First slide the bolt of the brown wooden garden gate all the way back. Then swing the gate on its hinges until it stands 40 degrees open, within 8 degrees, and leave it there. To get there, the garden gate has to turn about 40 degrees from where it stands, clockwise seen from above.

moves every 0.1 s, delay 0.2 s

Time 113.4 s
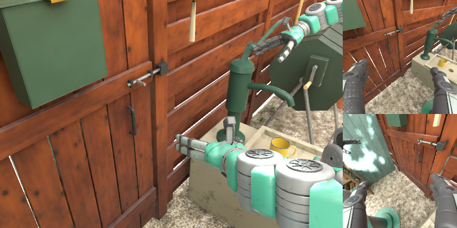C534 R593603504421550465469516594126t500425646i512574647m488574647e685550480 L525610382479541589598512518126t500575645i512426647m488426647e596566296

hold
R494501499500501500500t500506500i500494500m500494500
R486503499500502500500t500512500i500489500m500489500
R476506498501504500500t500511500i500489500m500489500
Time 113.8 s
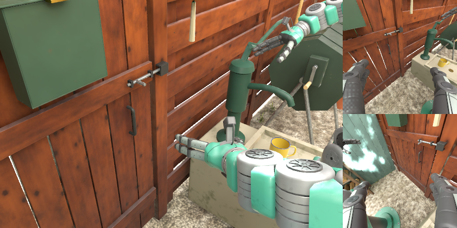C534 R593603504421550465469516594126t500425646i512573647m488573647e685550481 L525610382479541589598512518126t500575645i512426647m488426647e596566296

R468508497502506501500t500509499i500490499m500490499
R464508496502508501500t500507500i500489500m500489500
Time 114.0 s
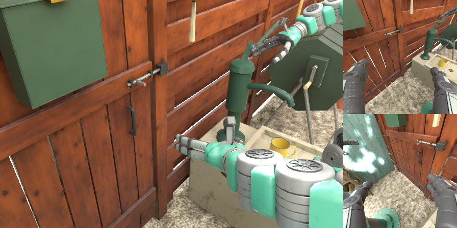C534 R590603504420550466470516594119t500431646i512567647m488567647e684550481 L524610382479541589598512518126t500575645i512426647m488426647e596566296

R463507496502510501500t500506500i500489500m500489500
R462507495502511501500t500506500i500488500m500488500
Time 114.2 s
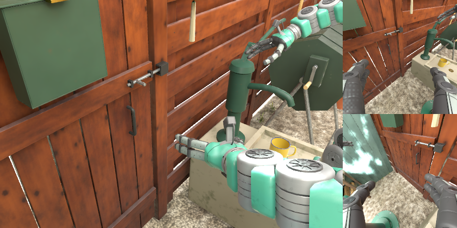C534 R582606503419550471474515596103t500439646i512559647m488559647e681551480 L525610382479541589598512518126t500575645i512426647m488426647e596566296

R461508494502511501500t500506500i500489500m500489500
R462507494503512501500t500507500i500489500m500489500
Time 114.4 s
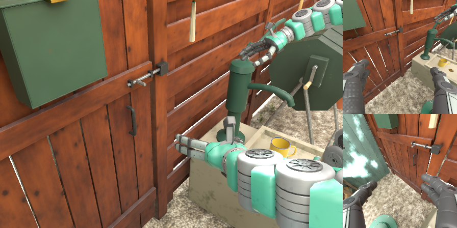C534 R576607503417550475479514597095t500442646i512554647m488554647e677551479 L524609382479541589598512518126t500575645i512426647m488426647e596566296

R462506494503513502500t500508500i500488500m500488500
R462506493503514502500t500509500i500488500m500488500
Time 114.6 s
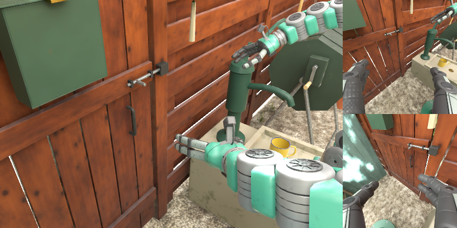C534 R566609502415550484489512599082t500446646i512545647m488545647e673551477 L524609382479541589598512518126t500575645i512426647m488426647e596566296

R462506493503514501500t500509500i500488500m500488500
R462507492503514501500t500509500i500495500m500495500
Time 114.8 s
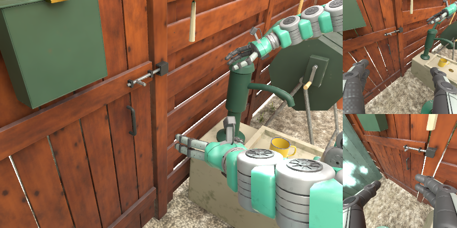C534 R558610500413549492497510599070t500451646i512538647m488538647e669551476 L524609382479541589598512518126t500575645i512426647m488426647e596566296

R461507492503514502500t500509500i500495500m500495500
R461508492503514502500t500512500
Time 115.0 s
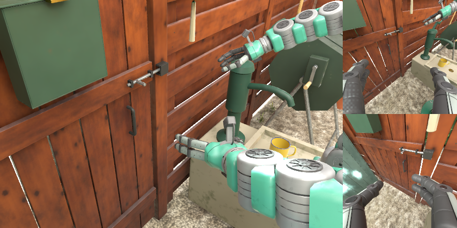C534 R550611499413549502507508599058t500457646i512532647m488532647e664551474 L524610382479541589598512518126t500575645i512426647m488426647e596566296

R462508493503514501500t500503499i500496499m500496499
R462508493503513501500t500512497i500489497m500489497
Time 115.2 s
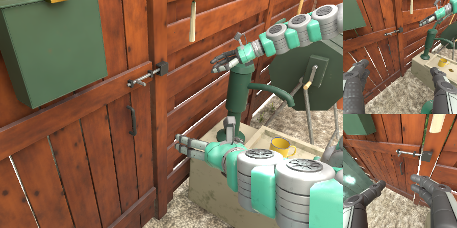C534 R541613498413548511516507599051t500462646i512530647m488530647e658552472 L525609382479541589598512518126t500575645i512426647m488426647e596566296

R461507493503513502500t500504500i500499500m500499500
R461507493503513502500t500509498i500495499m500495499
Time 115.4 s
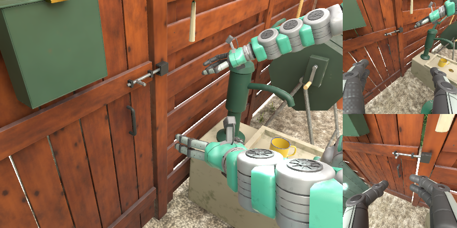C534 R535614497414547518523505597045t500467646i512528647m488528647e650552471 L524609382479541589598512518126t500575645i512426647m488426647e596566296

R461508494503512501500t500499501i500505501m500505501
R461509495503511501500e450506484
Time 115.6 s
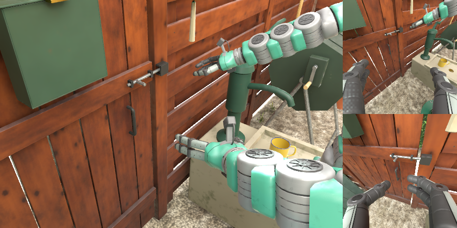C534 R527615496415546526531504595035t500472644i512523645m488523645e641552468 L524610382479541589598512518126t500575645i512426647m488426647e596566296

R461508497503510502500e451508486
R461510499502509502500e451510486
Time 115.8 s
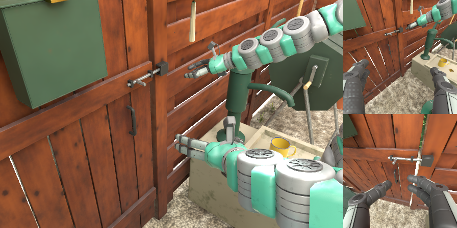C534 R517618495418545535541502591035t500473645i512525646m488525646e630552463 L524610382479541589598512518126t500575645i512426647m488426647e596566296

R461510500502508501500e452511487
R462512502502506501500e455513493
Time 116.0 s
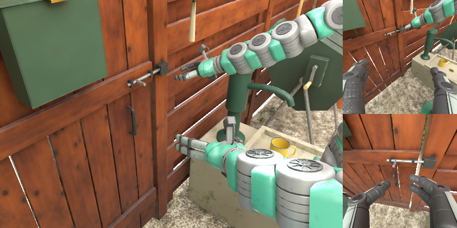C534 R509619494420544542547501588039t500471645i512527646m488527646e620554460 L524610382479541589598512518126t500575645i512426647m488426647e596566296

R462511505501504501500e459514499
R465513508e464515504
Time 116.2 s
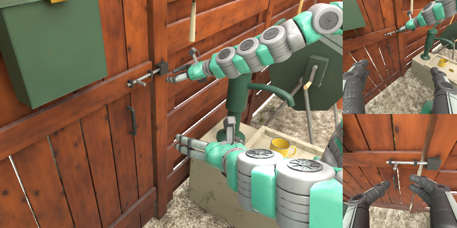C534 R503621494422544545550500586040t500471645i512528646m488528646e610556457 L524609382479541589598512518126t500575645i512426647m488426647e596566296

R468512510e469514507
R475510510
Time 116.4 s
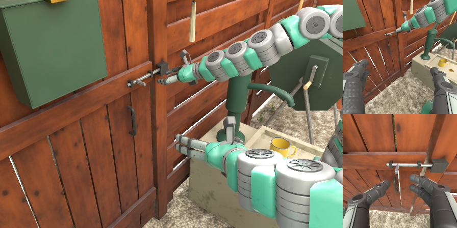C534 R494625496424543548553500585040t500471645i512528646m488528646e601559456 L524610382479541589598512518126t500575645i512426647m488426647e596566296

R482509508
R489505506
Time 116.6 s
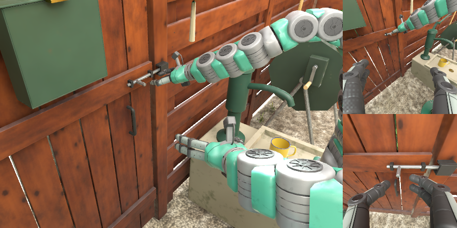C534 R489626497424543548553500585040t500471645i512528646m488528646e595561457 L524609382479541589598512518126t500575645i512426647m488426647e596566296

hold
hold
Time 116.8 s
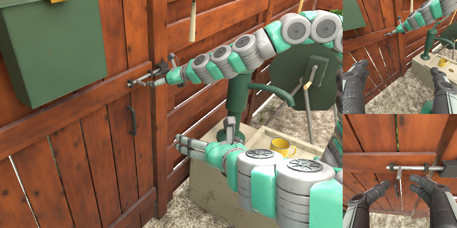C534 R485628499424543548553500585040t500471645i512528646m488528646e591563458 L524609382479541589598512518126t500575645i512426647m488426647e596566296

hold
R499500500
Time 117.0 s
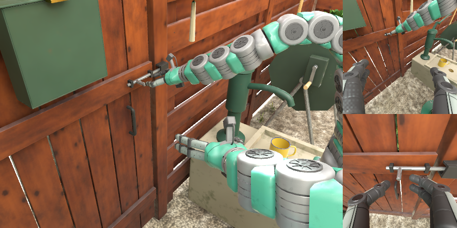C534 R484629500423543548553500585040t500471645i512528646m488528646e590564459 L524609382479541589598512518126t500575645i512426647m488426647e596566296

R496502502t500505500i500496500m500496500
R493504504
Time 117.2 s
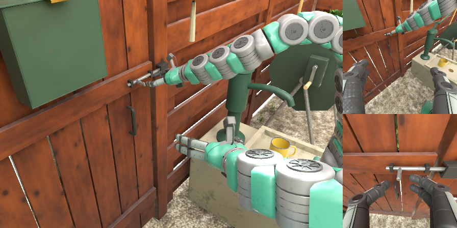C534 R484629500423543548553500585040t500471645i512528646m488528646e590564459 L524609382479541589598512518126t500575645i512426647m488426647e596566296

R488507507i500496500m500496500
R485508509t500505500i500496500m500496500
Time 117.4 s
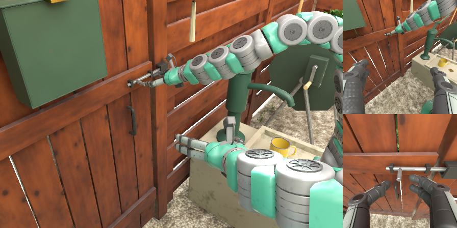C534 R483629500423543548553500585038t500472645i512527646m488527646e589565459 L525609382479541589598512518126t500575645i512426647m488426647e596566296

R485509509i500496500m500496500
R486509509t500504500i500496500m500496500
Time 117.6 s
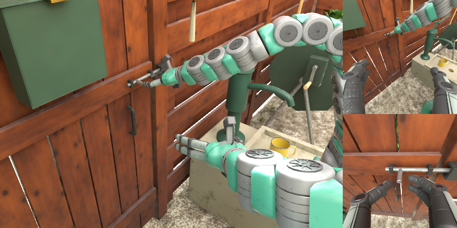C534 R480631502423543548553500585031t500476645i512524646m488524646e587566460 L524610382479541589598512518126t500575645i512426647m488426647e596566296

R488508508t500504500i500496500m500496500
R490506506t500504500i500496500m500496500
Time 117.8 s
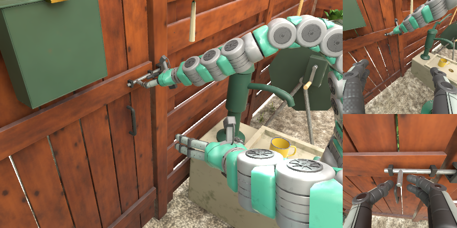C534 R477633504423543548553500585026t500479645i512522646m488522646e583568462 L525609382479541589598512518126t500575645i512426647m488426647e596566296

R493503504t500504500i500496500m500496500
R495501502t500504500i500496500m500496500
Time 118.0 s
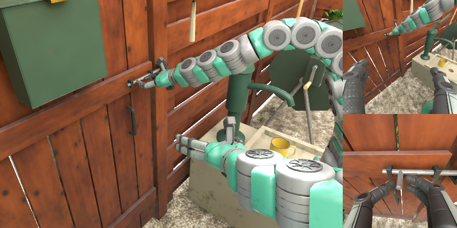C534 R474635505424543548553500585021t500481645i512519646m488519646e581570463 L524609382479541589598512518126t500575645i512426647m488426647e596566296

R498500501t500504500i500496500m500496500
R499500500t500504500i500496500m500496500
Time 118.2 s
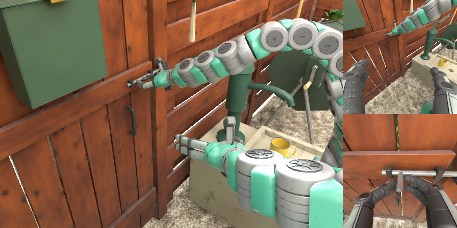C534 R473635506423543548553500585017t500483645i512517646m488517646e579571463 L524609382479541589598512518126t500575645i512426647m488426647e596566296

R498500497t500502500i500496500m500496500
R495500494t500499500i500496500m500496500
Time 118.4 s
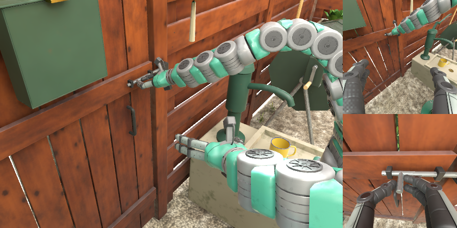C534 R472635506423543548553500585013t500485645i512515646m488515646e578571463 L524609382479541589598512518126t500575645i512426647m488426647e596566296

R492501490i500499500m500496500
R488501485t500507498i500495498m500495498
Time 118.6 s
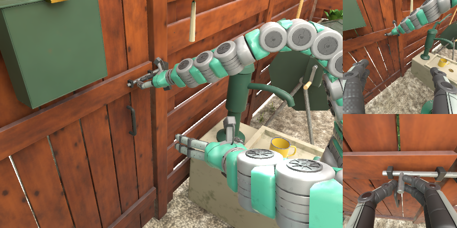C534 R472635506423543548553500585010t500487645i512513646m488513647e578571463 L524609382479541589598512518126t500575645i512426647m488426647e596566296

R485501481t500517493i500485494m500486494
R484501480t500525486i500476489m500477489 L500500500
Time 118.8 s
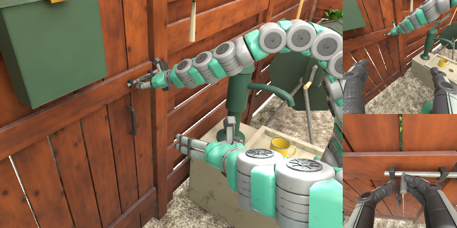C534 R471635505424542548554500584013t500486645i512516648m488515648e577572462 L525609382479541589598512518126t500575645i512426647m488426647e596566296

R484501481t500521487i500474488m500475488
R485501481
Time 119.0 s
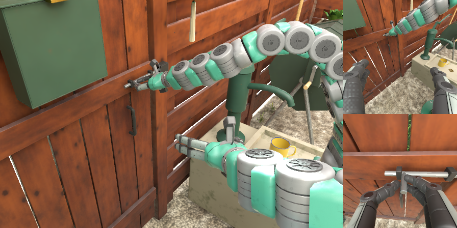C534 R468635500424542549554500584004t500495642i512517647m488515647e575572459 L525609382479541589598512518126t500575645i512426647m488426647e596566296

R487501482t500519488i500474488
R488501484
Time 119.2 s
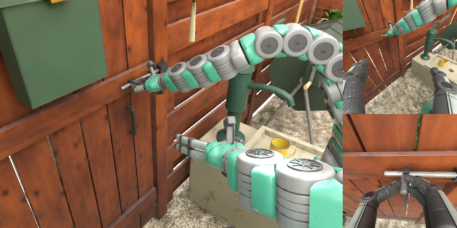C534 R465635497424542549554500584003t500495642i512516647m488514647e573573456 L525609382479541589598512518126t500575645i512426647m488426647e596566296

R490501487
R493501490
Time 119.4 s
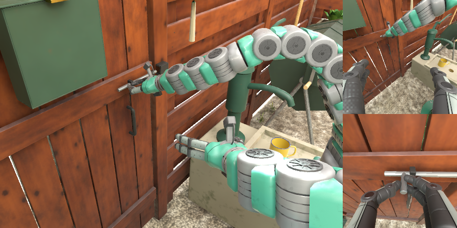C534 R463635494424542549554500584003t500496642i512516647m488514647e571574454 L525609382479541589598512518126t500575645i512426647m488426647e596566296

R494501492
hold
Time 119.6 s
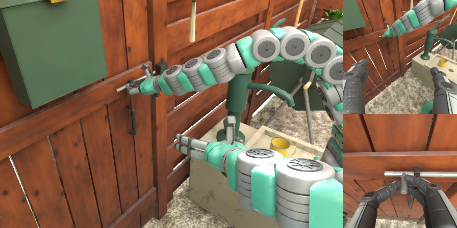C534 R462635493424542550555500584002t500496642i512517647m488514647e570575453 L525609382479541589598512518126t500575645i512426647m488426647e596566296

hold
hold
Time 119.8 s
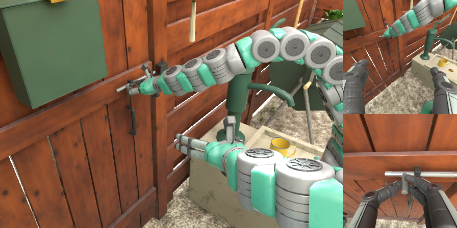C534 R462635493424542550555500583002t500497641i512518647m488515647e569575452 L525609382479541589598512518126t500575645i512426647m488426647e596566296

R498501497t500513492i500475490m500478490
R501501501t500499499i500487495m500491495
R503501503t500482503i500502498m500505498
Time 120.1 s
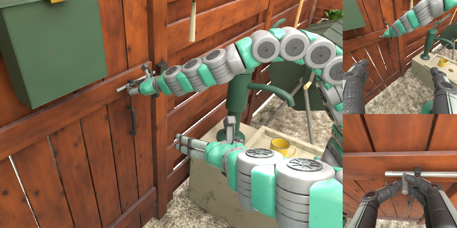C534 R461635493424542550555500583002t500498641i512518647m488515647e569575452 L525609382479541589598512518126t500575645i512426647m488426647e596566296

R504501503t500478504i500508500m500511500
R504500501t500478503i500511500m500513500 L500500500
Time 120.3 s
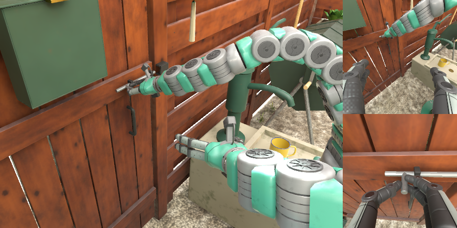C534 R462635493424542549554500584003t500496642i512517647m488514647e570575453 L525609382479541589598512518126t500575645i512426647m488426647e596566296

R505500500500499500500t500489502m500509501
R509503496t500497500i500503500m500503500 L500500499
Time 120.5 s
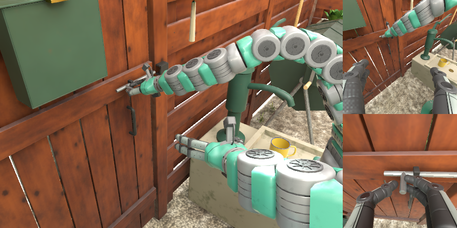C534 R462635493423542549554500584012t500488643i512517646m488516646e570574453 L525609382479541589598512518126t500575645i512426647m488426647e596566296

R514507493
R518517492
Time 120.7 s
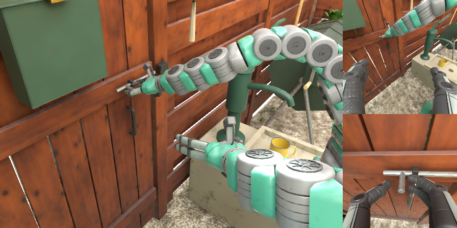C534 R463635493423542548553500585036t500473645i512525646m488525646e571574454 L525609382479541589598512518126t500575645i512426647m488426647e596566296

R520530494 L500500500
R518542499500499499500
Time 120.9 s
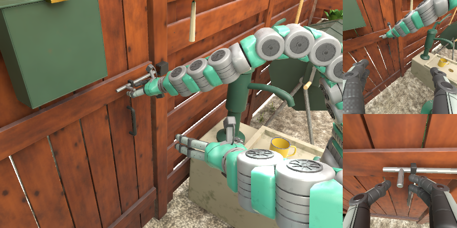C534 R466636492423542548553500585036t500473645i512526646m488526646e573573453 L525609382479541589598512518126t500575645i512426647m488426647e596566296

R514546505500498499500
R510550509500497500500
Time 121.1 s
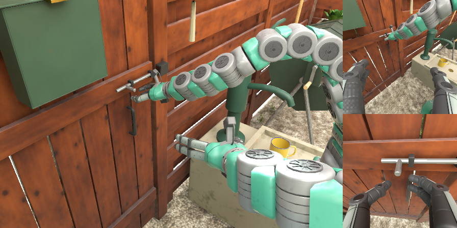C534 R471642491423542548553500585036t500473645i512526646m488526646e575575452 L525609382479541589598512518126t500575645i512426647m488426647e596566296

R504549511500496500500
R500547513
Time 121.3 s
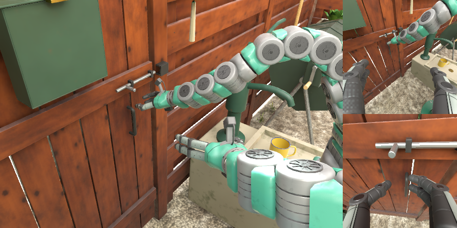C534 R474652492422542547551500586036t500473645i512526646m488526646e574579456 L525610382479541589598512518126t500575645i512426647m488426647e596566296

R496542513499498500500
R493533513500498500500
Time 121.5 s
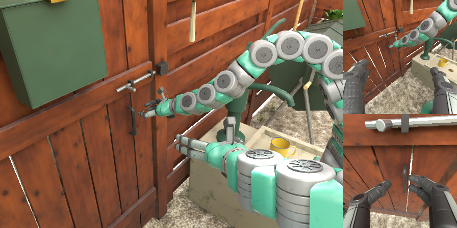C534 R475662494421542545549500587036t500473645i512526646m488526646e572586464 L525609382479541589598512518126t500575645i512426647m488426647e596566296

R491527513 L500500501
R490518510
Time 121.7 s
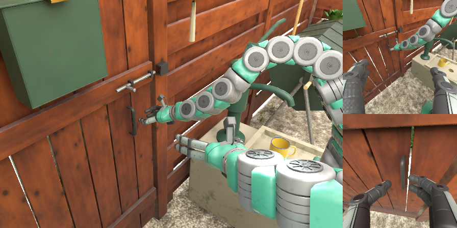C534 R474669496421542544548500588036t500473645i512526646m488526646e570593469 L525610382479541589598512518126t500575645i512426647m488426647e596566296

R491510506
R495505503
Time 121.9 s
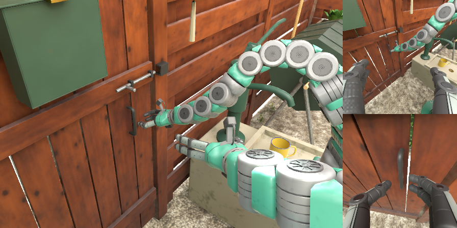C534 R472677499420542543547500588036t500473645i512526646m488526646e567598472 L525610382479541589598512518126t500575645i512426647m488426647e596566296

hold
hold
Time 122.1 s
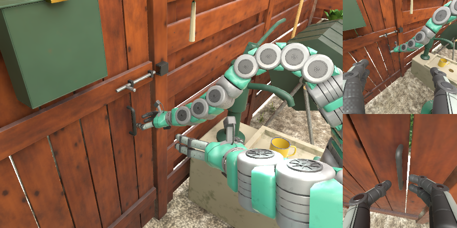C534 R470679501420542543547500588036t500473645i512526646m488526646e566601473 L525609382479541589598512518126t500575645i512426647m488426647e596566296

hold
R495502502t500504500i500496500m500495500
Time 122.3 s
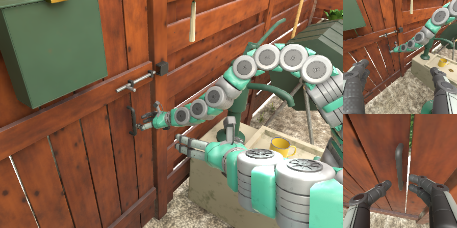C534 R470680501420542542547500588036t500473645i512526646m488526646e565601473 L525609382479541589598512518126t500575645i512426647m488426647e596566296

R490504505
R486507508t500504500i500496500
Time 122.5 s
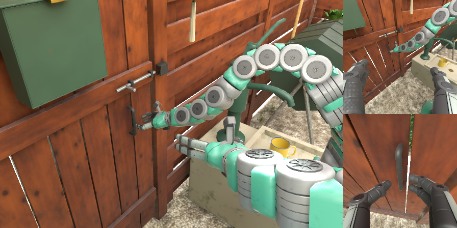C534 R470680501420542543547500588035t500473645i512526646m488526646e565601473 L525610382479541589598512518126t500575645i512426647m488426647e596566296

R485508509t500504500i500496500m500495500
R486508507t500504500i500496500
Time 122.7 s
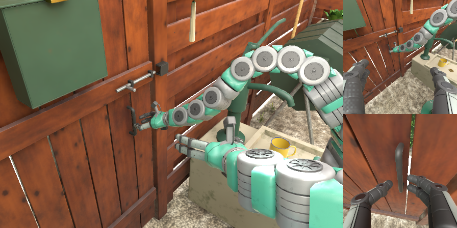C534 R468681502420542543547500588030t500476645i512523646m488523646e564603473 L525609382479541589598512518126t500575645i512426647m488426647e596566296

R487507506t500504500i500496500m500495500
R490505505t500504500i500496500m500495500
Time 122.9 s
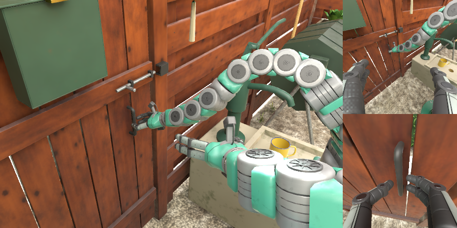C534 R464683504420542543547500588025t500479645i512521646m488520646e561605474 L525610382479541589598512518126t500575645i512426647m488426647e596566296

R494504504t500504500i500496500m500495500
R497502502t500504500i500496500m500495500
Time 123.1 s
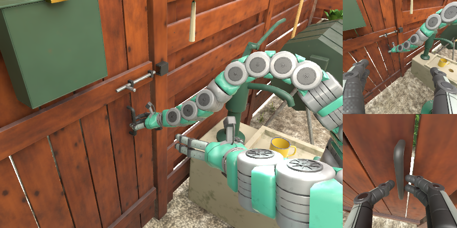C534 R461685506420542543547500588020t500481645i512518646m488517646e559607474 L525610382479541589598512518126t500575645i512426647m488426647e596566296

Rt500504500i500496500m500495500
Rt500504500i500496500m500495500
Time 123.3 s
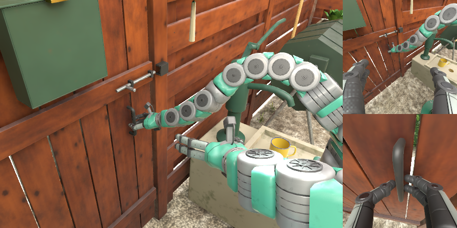C534 R460685506420542543547500588015t500484645i512516646m488514646e558608474 L525609382479541589598512518126t500575645i512426647m488426647e596566296

Rt500504500i500496500m500498500
R501499499t500504500i500496500m500500499 L500498498
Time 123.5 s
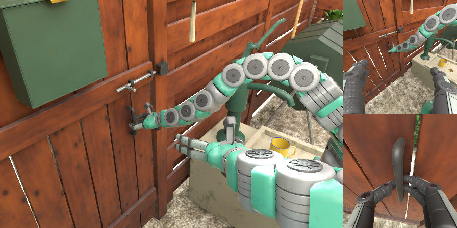C534 R460685506420542543547500588011t500485645i512514646m488512647e558609474 L525609382479541589598512518126t500575645i512426647m488426647e596566296

R502499498t500504500i500496500 L501496496500499500500
R504500496t500499500i500496500 L503493493500498500500
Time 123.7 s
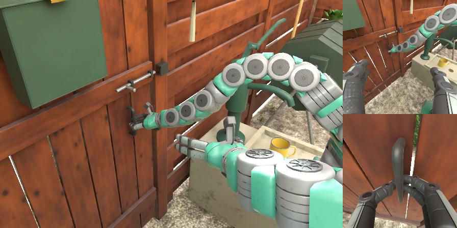C534 R460685507420542543547500588007t500488645i512512646m488512647e558609474 L525610382479541589598512518126t500575645i512426647m488426647e596566296

R507501494500501500500i500495500m500499500 L504490491500498500500
R511501491i500495500m500499500 L505486487500497500500
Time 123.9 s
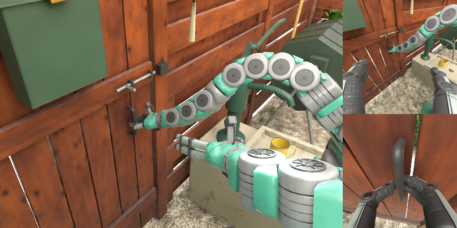C534 R460685506420542543547500588005t500489646i512509646m488513647e558608474 L525608381478541589597512519126t500575645i512426647m488426647e597566296

R514501487499502499500t500508497i500497498m500495498 L506484485500496500500
R518501483499502499500t500519492i500489494m500486494e506490486 L508482483500496500500
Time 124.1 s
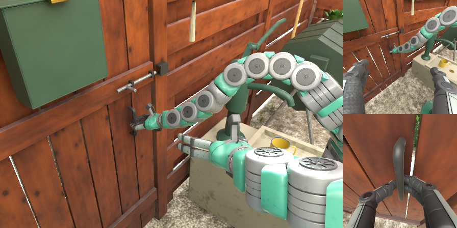C534 R462685505420542543548500588007t500487646i512508647m488515647e558608473 L526606378476541588597512521126t500575645i512426647m488426647e600565296

R522501479499503499500t500528485i500481489m500478490e507490483 L508480481500496500500
R526501475500503499500t500528483i500478488m500476488 L507478479500495500500
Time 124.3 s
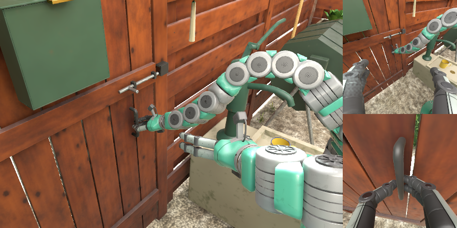C534 R465685502421543544549500587006t500489645i512508647m488514647e560607472 L527602375473541587596512524126t500575645i512426647m488426647e604563297

R529500472499504499500 L507477479500495500500
R532500467499504499500t500525485i500485492m500476489 L509477479500495500500
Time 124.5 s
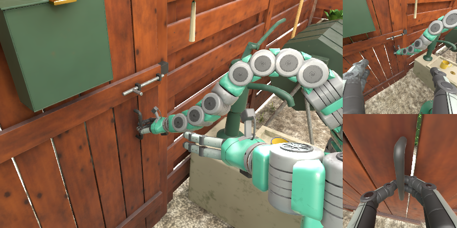C534 R470685497422543545550500586002t500491645i512506646m488513647e561605469 L529598371470541586596512527126t500575645i512426647m488426647e609562297

R535501464499505499500i500487493m500486494 L509477479501495500500
R534501462499505499500m500489495 L508478479501496500500
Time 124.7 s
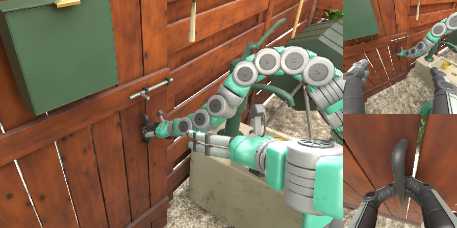C534 R474685493423543546552500586000t500497642i512500643m488505643e563603465 L530594367468541585595512530126t500575645i512426647m488426647e615560298

R534501460499505498500i500486493m500488494 L508479480500496500500
R533501458499505498500t500521487 L506480481500495500500
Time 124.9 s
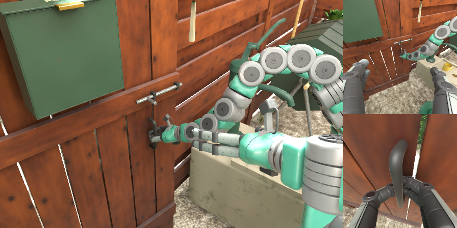C534 R483686483425544549555500583000t500497642i512500643m488502643e566601460 L532588362464541584593512534126t500575645i512426647m488426647e620558299

R533502456499505498500e509495466 L506481484500496500500
R532501455499505499500i500485492e508496465 L506484486500497500500
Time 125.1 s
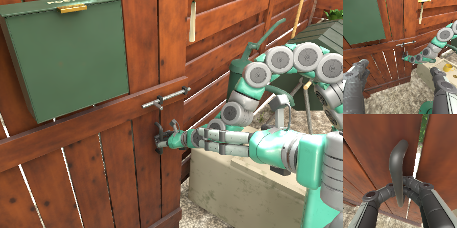C534 R490685475427545551558500582000t500497642i512500643m488502643e569599454 L534584357461541583592512537126t500575645i512426647m488426647e623557299

R530501455499505499500t500522486 L505486488500497500500
R529501454499506499500 L504490490
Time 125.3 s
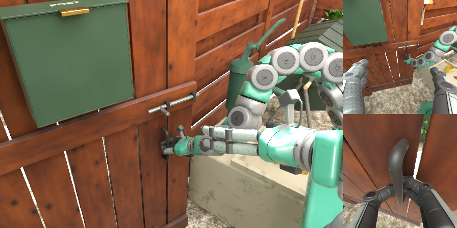C534 R497686465429546554561500580000t500497643i512500643m488502643e571598447 L535580354459541582591512540126t500575645i512426647m488426647e626556300

R528502453499505499500 L503493494501499500500
R527502451500505498500 L501497497501499500500
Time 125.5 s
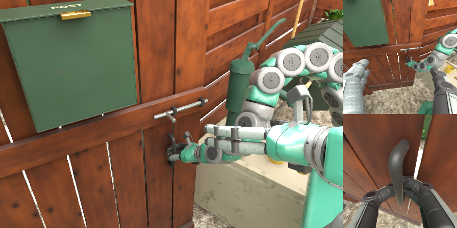C534 R502686456432547556563501577000t500497643i512500643m488502643e573598440 L536577352457541581590512542126t500575645i512426647m488426647e628555300

R525501451500505498500
R523502451499505499500m500488493
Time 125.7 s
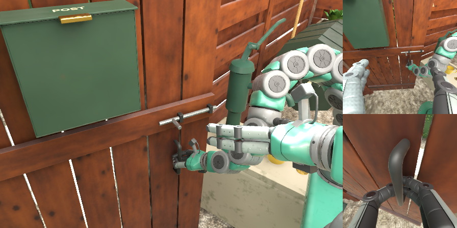C534 R507686449433548557566501576000t500497643i512500643m488502643e574598434 L536576351457541581590512542126t500575645i512426647m488426647e629554300

R521502452499505499500 L501500500
R519502455499504499500
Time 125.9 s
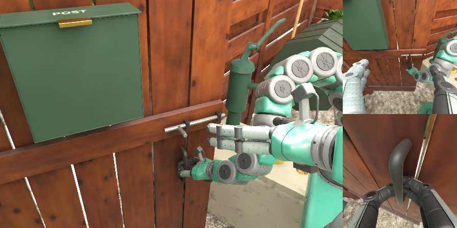C534 R513686436437549560569500573000t500497643i512500643m488502643e575599426 L536576350456540580590512543126t500575645i512426647m488426647e629554300

R517502458499503499500
R514502462499503499500
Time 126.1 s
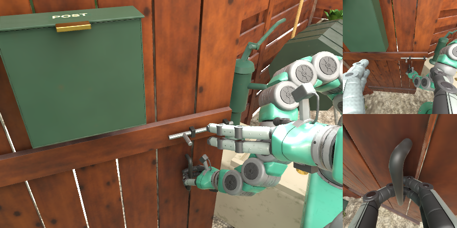C534 R517686426439550562571500570000t500498643i512500643m488502643e576600418 L536576350456540580590512543126t500575645i512426647m488426647e629554300

R512502465499503500500
R511502469500503500500
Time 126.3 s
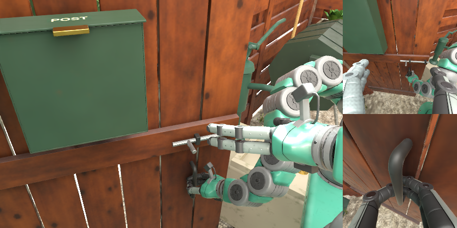C534 R519686420440550563572500569000t500497643i512500643m488501643e577601411 L536576350456540580590512543126t500575645i512426647m488426647e630554300

R509502473500502499500
R508502478500502499500
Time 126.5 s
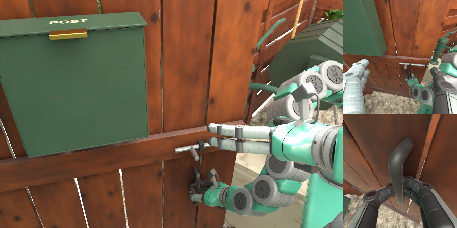C534 R522686411442551564574501567000t500497643i512500643m488502643e578601404 L536576350456540580590512543126t500575645i512426647m488426647e630554300

R507502482
R505502486500501500500
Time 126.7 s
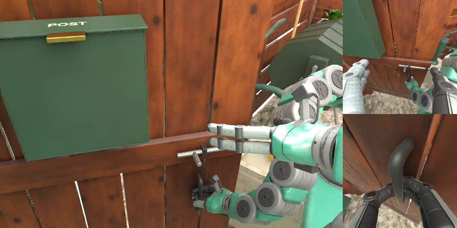C534 R523686406444551565576500565000t500498643i512500643m488502643e580602398 L536576350456540580590512543126t500575645i512426647m488426647e630554300

R504501490
R504501495
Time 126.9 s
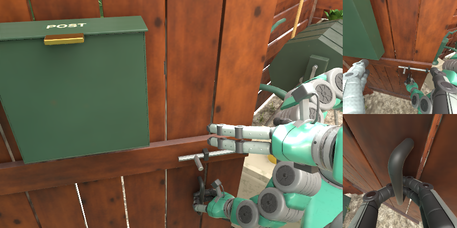C534 R524686402445551566576500565000t500497643i512500643m488501643e581602394 L536576350456540580590512543126t500575645i512426647m488426647e630554300

hold
hold
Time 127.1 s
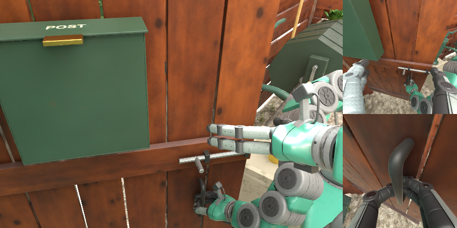C534 R524686400445551566577500564000t500497643i512500643m488501643e581603392 L536576350456540580590512543126t500575645i512426647m488426647e630554300

hold
R503501498t500517489i500490494m500492495
R503500496t500497499i500509501m500509502
R505500495t500478503i500529504m500528504
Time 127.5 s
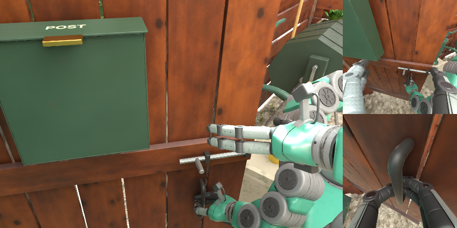C534 R524686400445551566577500564000t500497643i512500643m488501643e581603391 L536576350456540580590512543126t500575645i512426647m488426647e630554300

R506500494t500466503i500534503m500534504
R505500494t500466502i500533503m500528502
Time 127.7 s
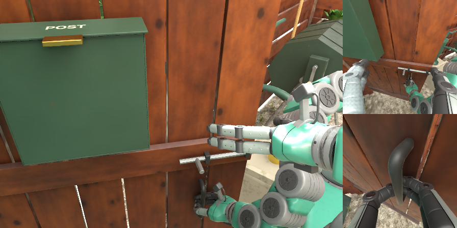C534 R525686400445551566577500564000t500496643i512501643m488503643e582603390 L536576350456540580590512543126t500575645i512426647m488426647e630554300

R505500494499500500500t500481500i500530501
R507500492498502499500t500493500i500522499
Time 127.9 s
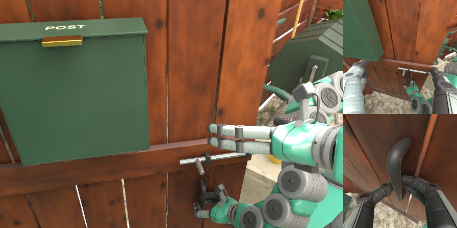C534 R526686398445551566577500564024t500479645i512516645m488523647e582603389 L537576350456540580590512543126t500575645i512426647m488426647e630554300

R508500489497503498500i500505500
R510500486495504496500i500496500e504493492
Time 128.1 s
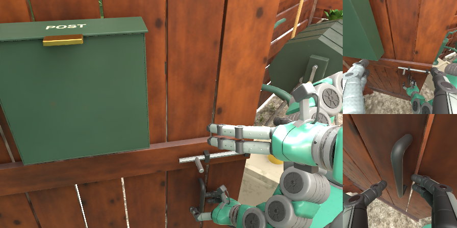C534 R527686397445551566577500564053t500463646i512532647m488534647e583603389 L536576350456540580590512543126t500575645i512426647m488426647e630554300

R512500485493505495500t500501500e504489491
R512499485492507495500e504487490
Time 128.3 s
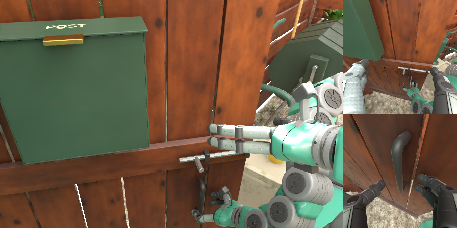C534 R529686395447553566578500563064t500460646i512545646m488538647e584602387 L537576350456540580590512543126t500575645i512426647m488426647e630554300

R512499485492507495500i500498500e503490493
R511499485493506495500
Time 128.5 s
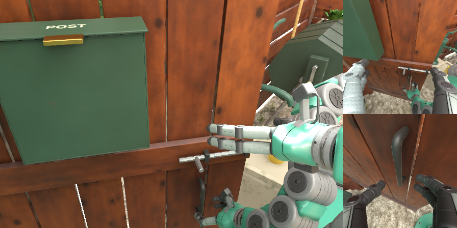C534 R531686392450557565579500561062t500460646i512541646m488538647e585600385 L537576350456540580590512543126t500575645i512426647m488426647e630554300

R510499487494505496500
R509499489495504497500
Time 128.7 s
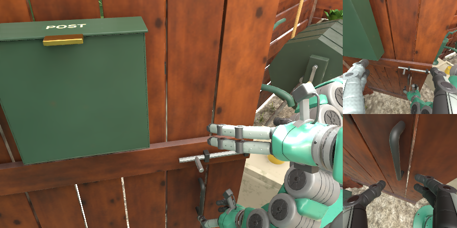C534 R534686388457564564583501555061t500461646i512539646m488538647e586598384 L537576350456540580590512543126t500575645i512426647m488426647e630554300

R508501491497503498500
R505501495
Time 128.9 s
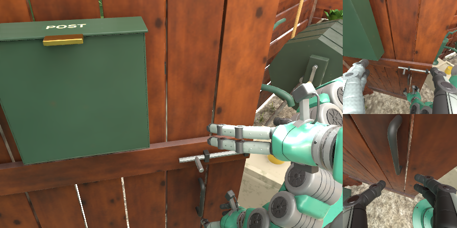C534 R536686386461567563585500553061t500461646i512539646m488538647e586597383 L536576350456540580590512543126t500575645i512426647m488426647e630554300

hold
hold
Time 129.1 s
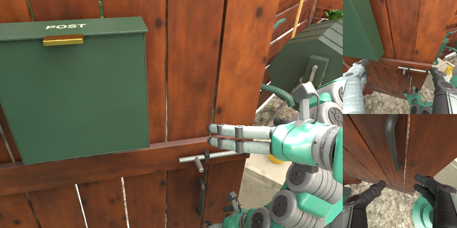C534 R538686383464570561586500550061t500461646i512539646m488538647e587596383 L537576350456540580590512543126t500575645i512426647m488426647e630554300

hold
hold
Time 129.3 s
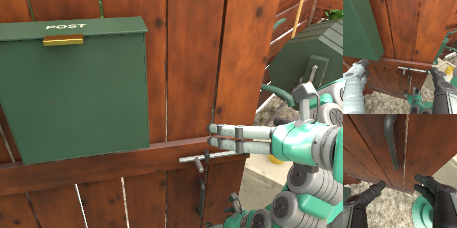C534 R539686383464570562587500550061t500461646i512539646m488538647e587596382 L537576350456540580590512543126t500575645i512426647m488426647e630554300

hold
hold
R500500500500500499500
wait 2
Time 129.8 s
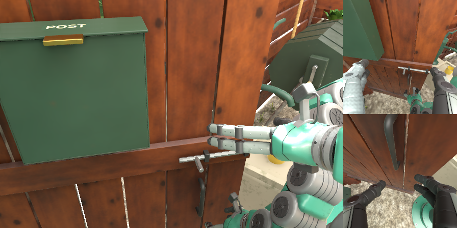C534 R539686383464570562587500550061t500461646i512539646m488538647e587596382 L537576350456540580590512543126t500575645i512426647m488426647e630554300

hold
hold
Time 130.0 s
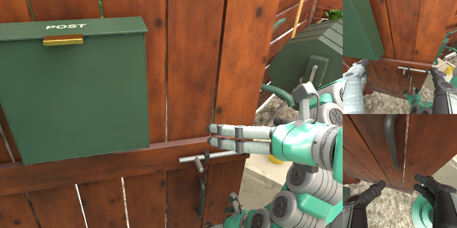C534 R539686383465571561587500550061t500461646i512539646m488538647e587596382 L536576350456540580590512543126t500575645i512426647m488426647e630554300

hold
hold
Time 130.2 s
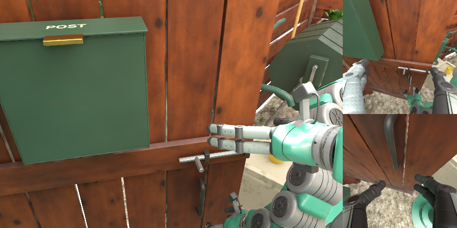C534 R539686383465571561587500550061t500461646i512539646m488538647e587596382 L537576350456540580590512543126t500575645i512426647m488426647e630554300

hold
hold
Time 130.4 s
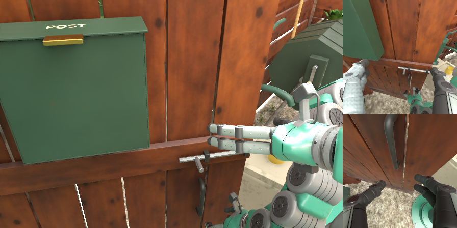C534 R539686383465571561587500550061t500461646i512539646m488538647e587596382 L537576350456540580590512543126t500575645i512426647m488426647e630554300

hold
hold
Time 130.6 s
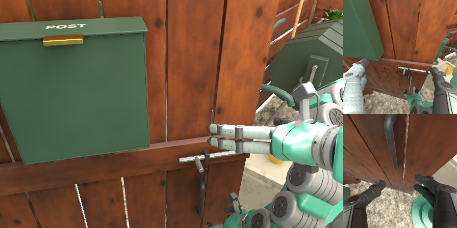C534 R539686383465571561587500550061t500461646i512539646m488538647e587596382 L537576350456540580590512543126t500575645i512426647m488426647e630554300

done
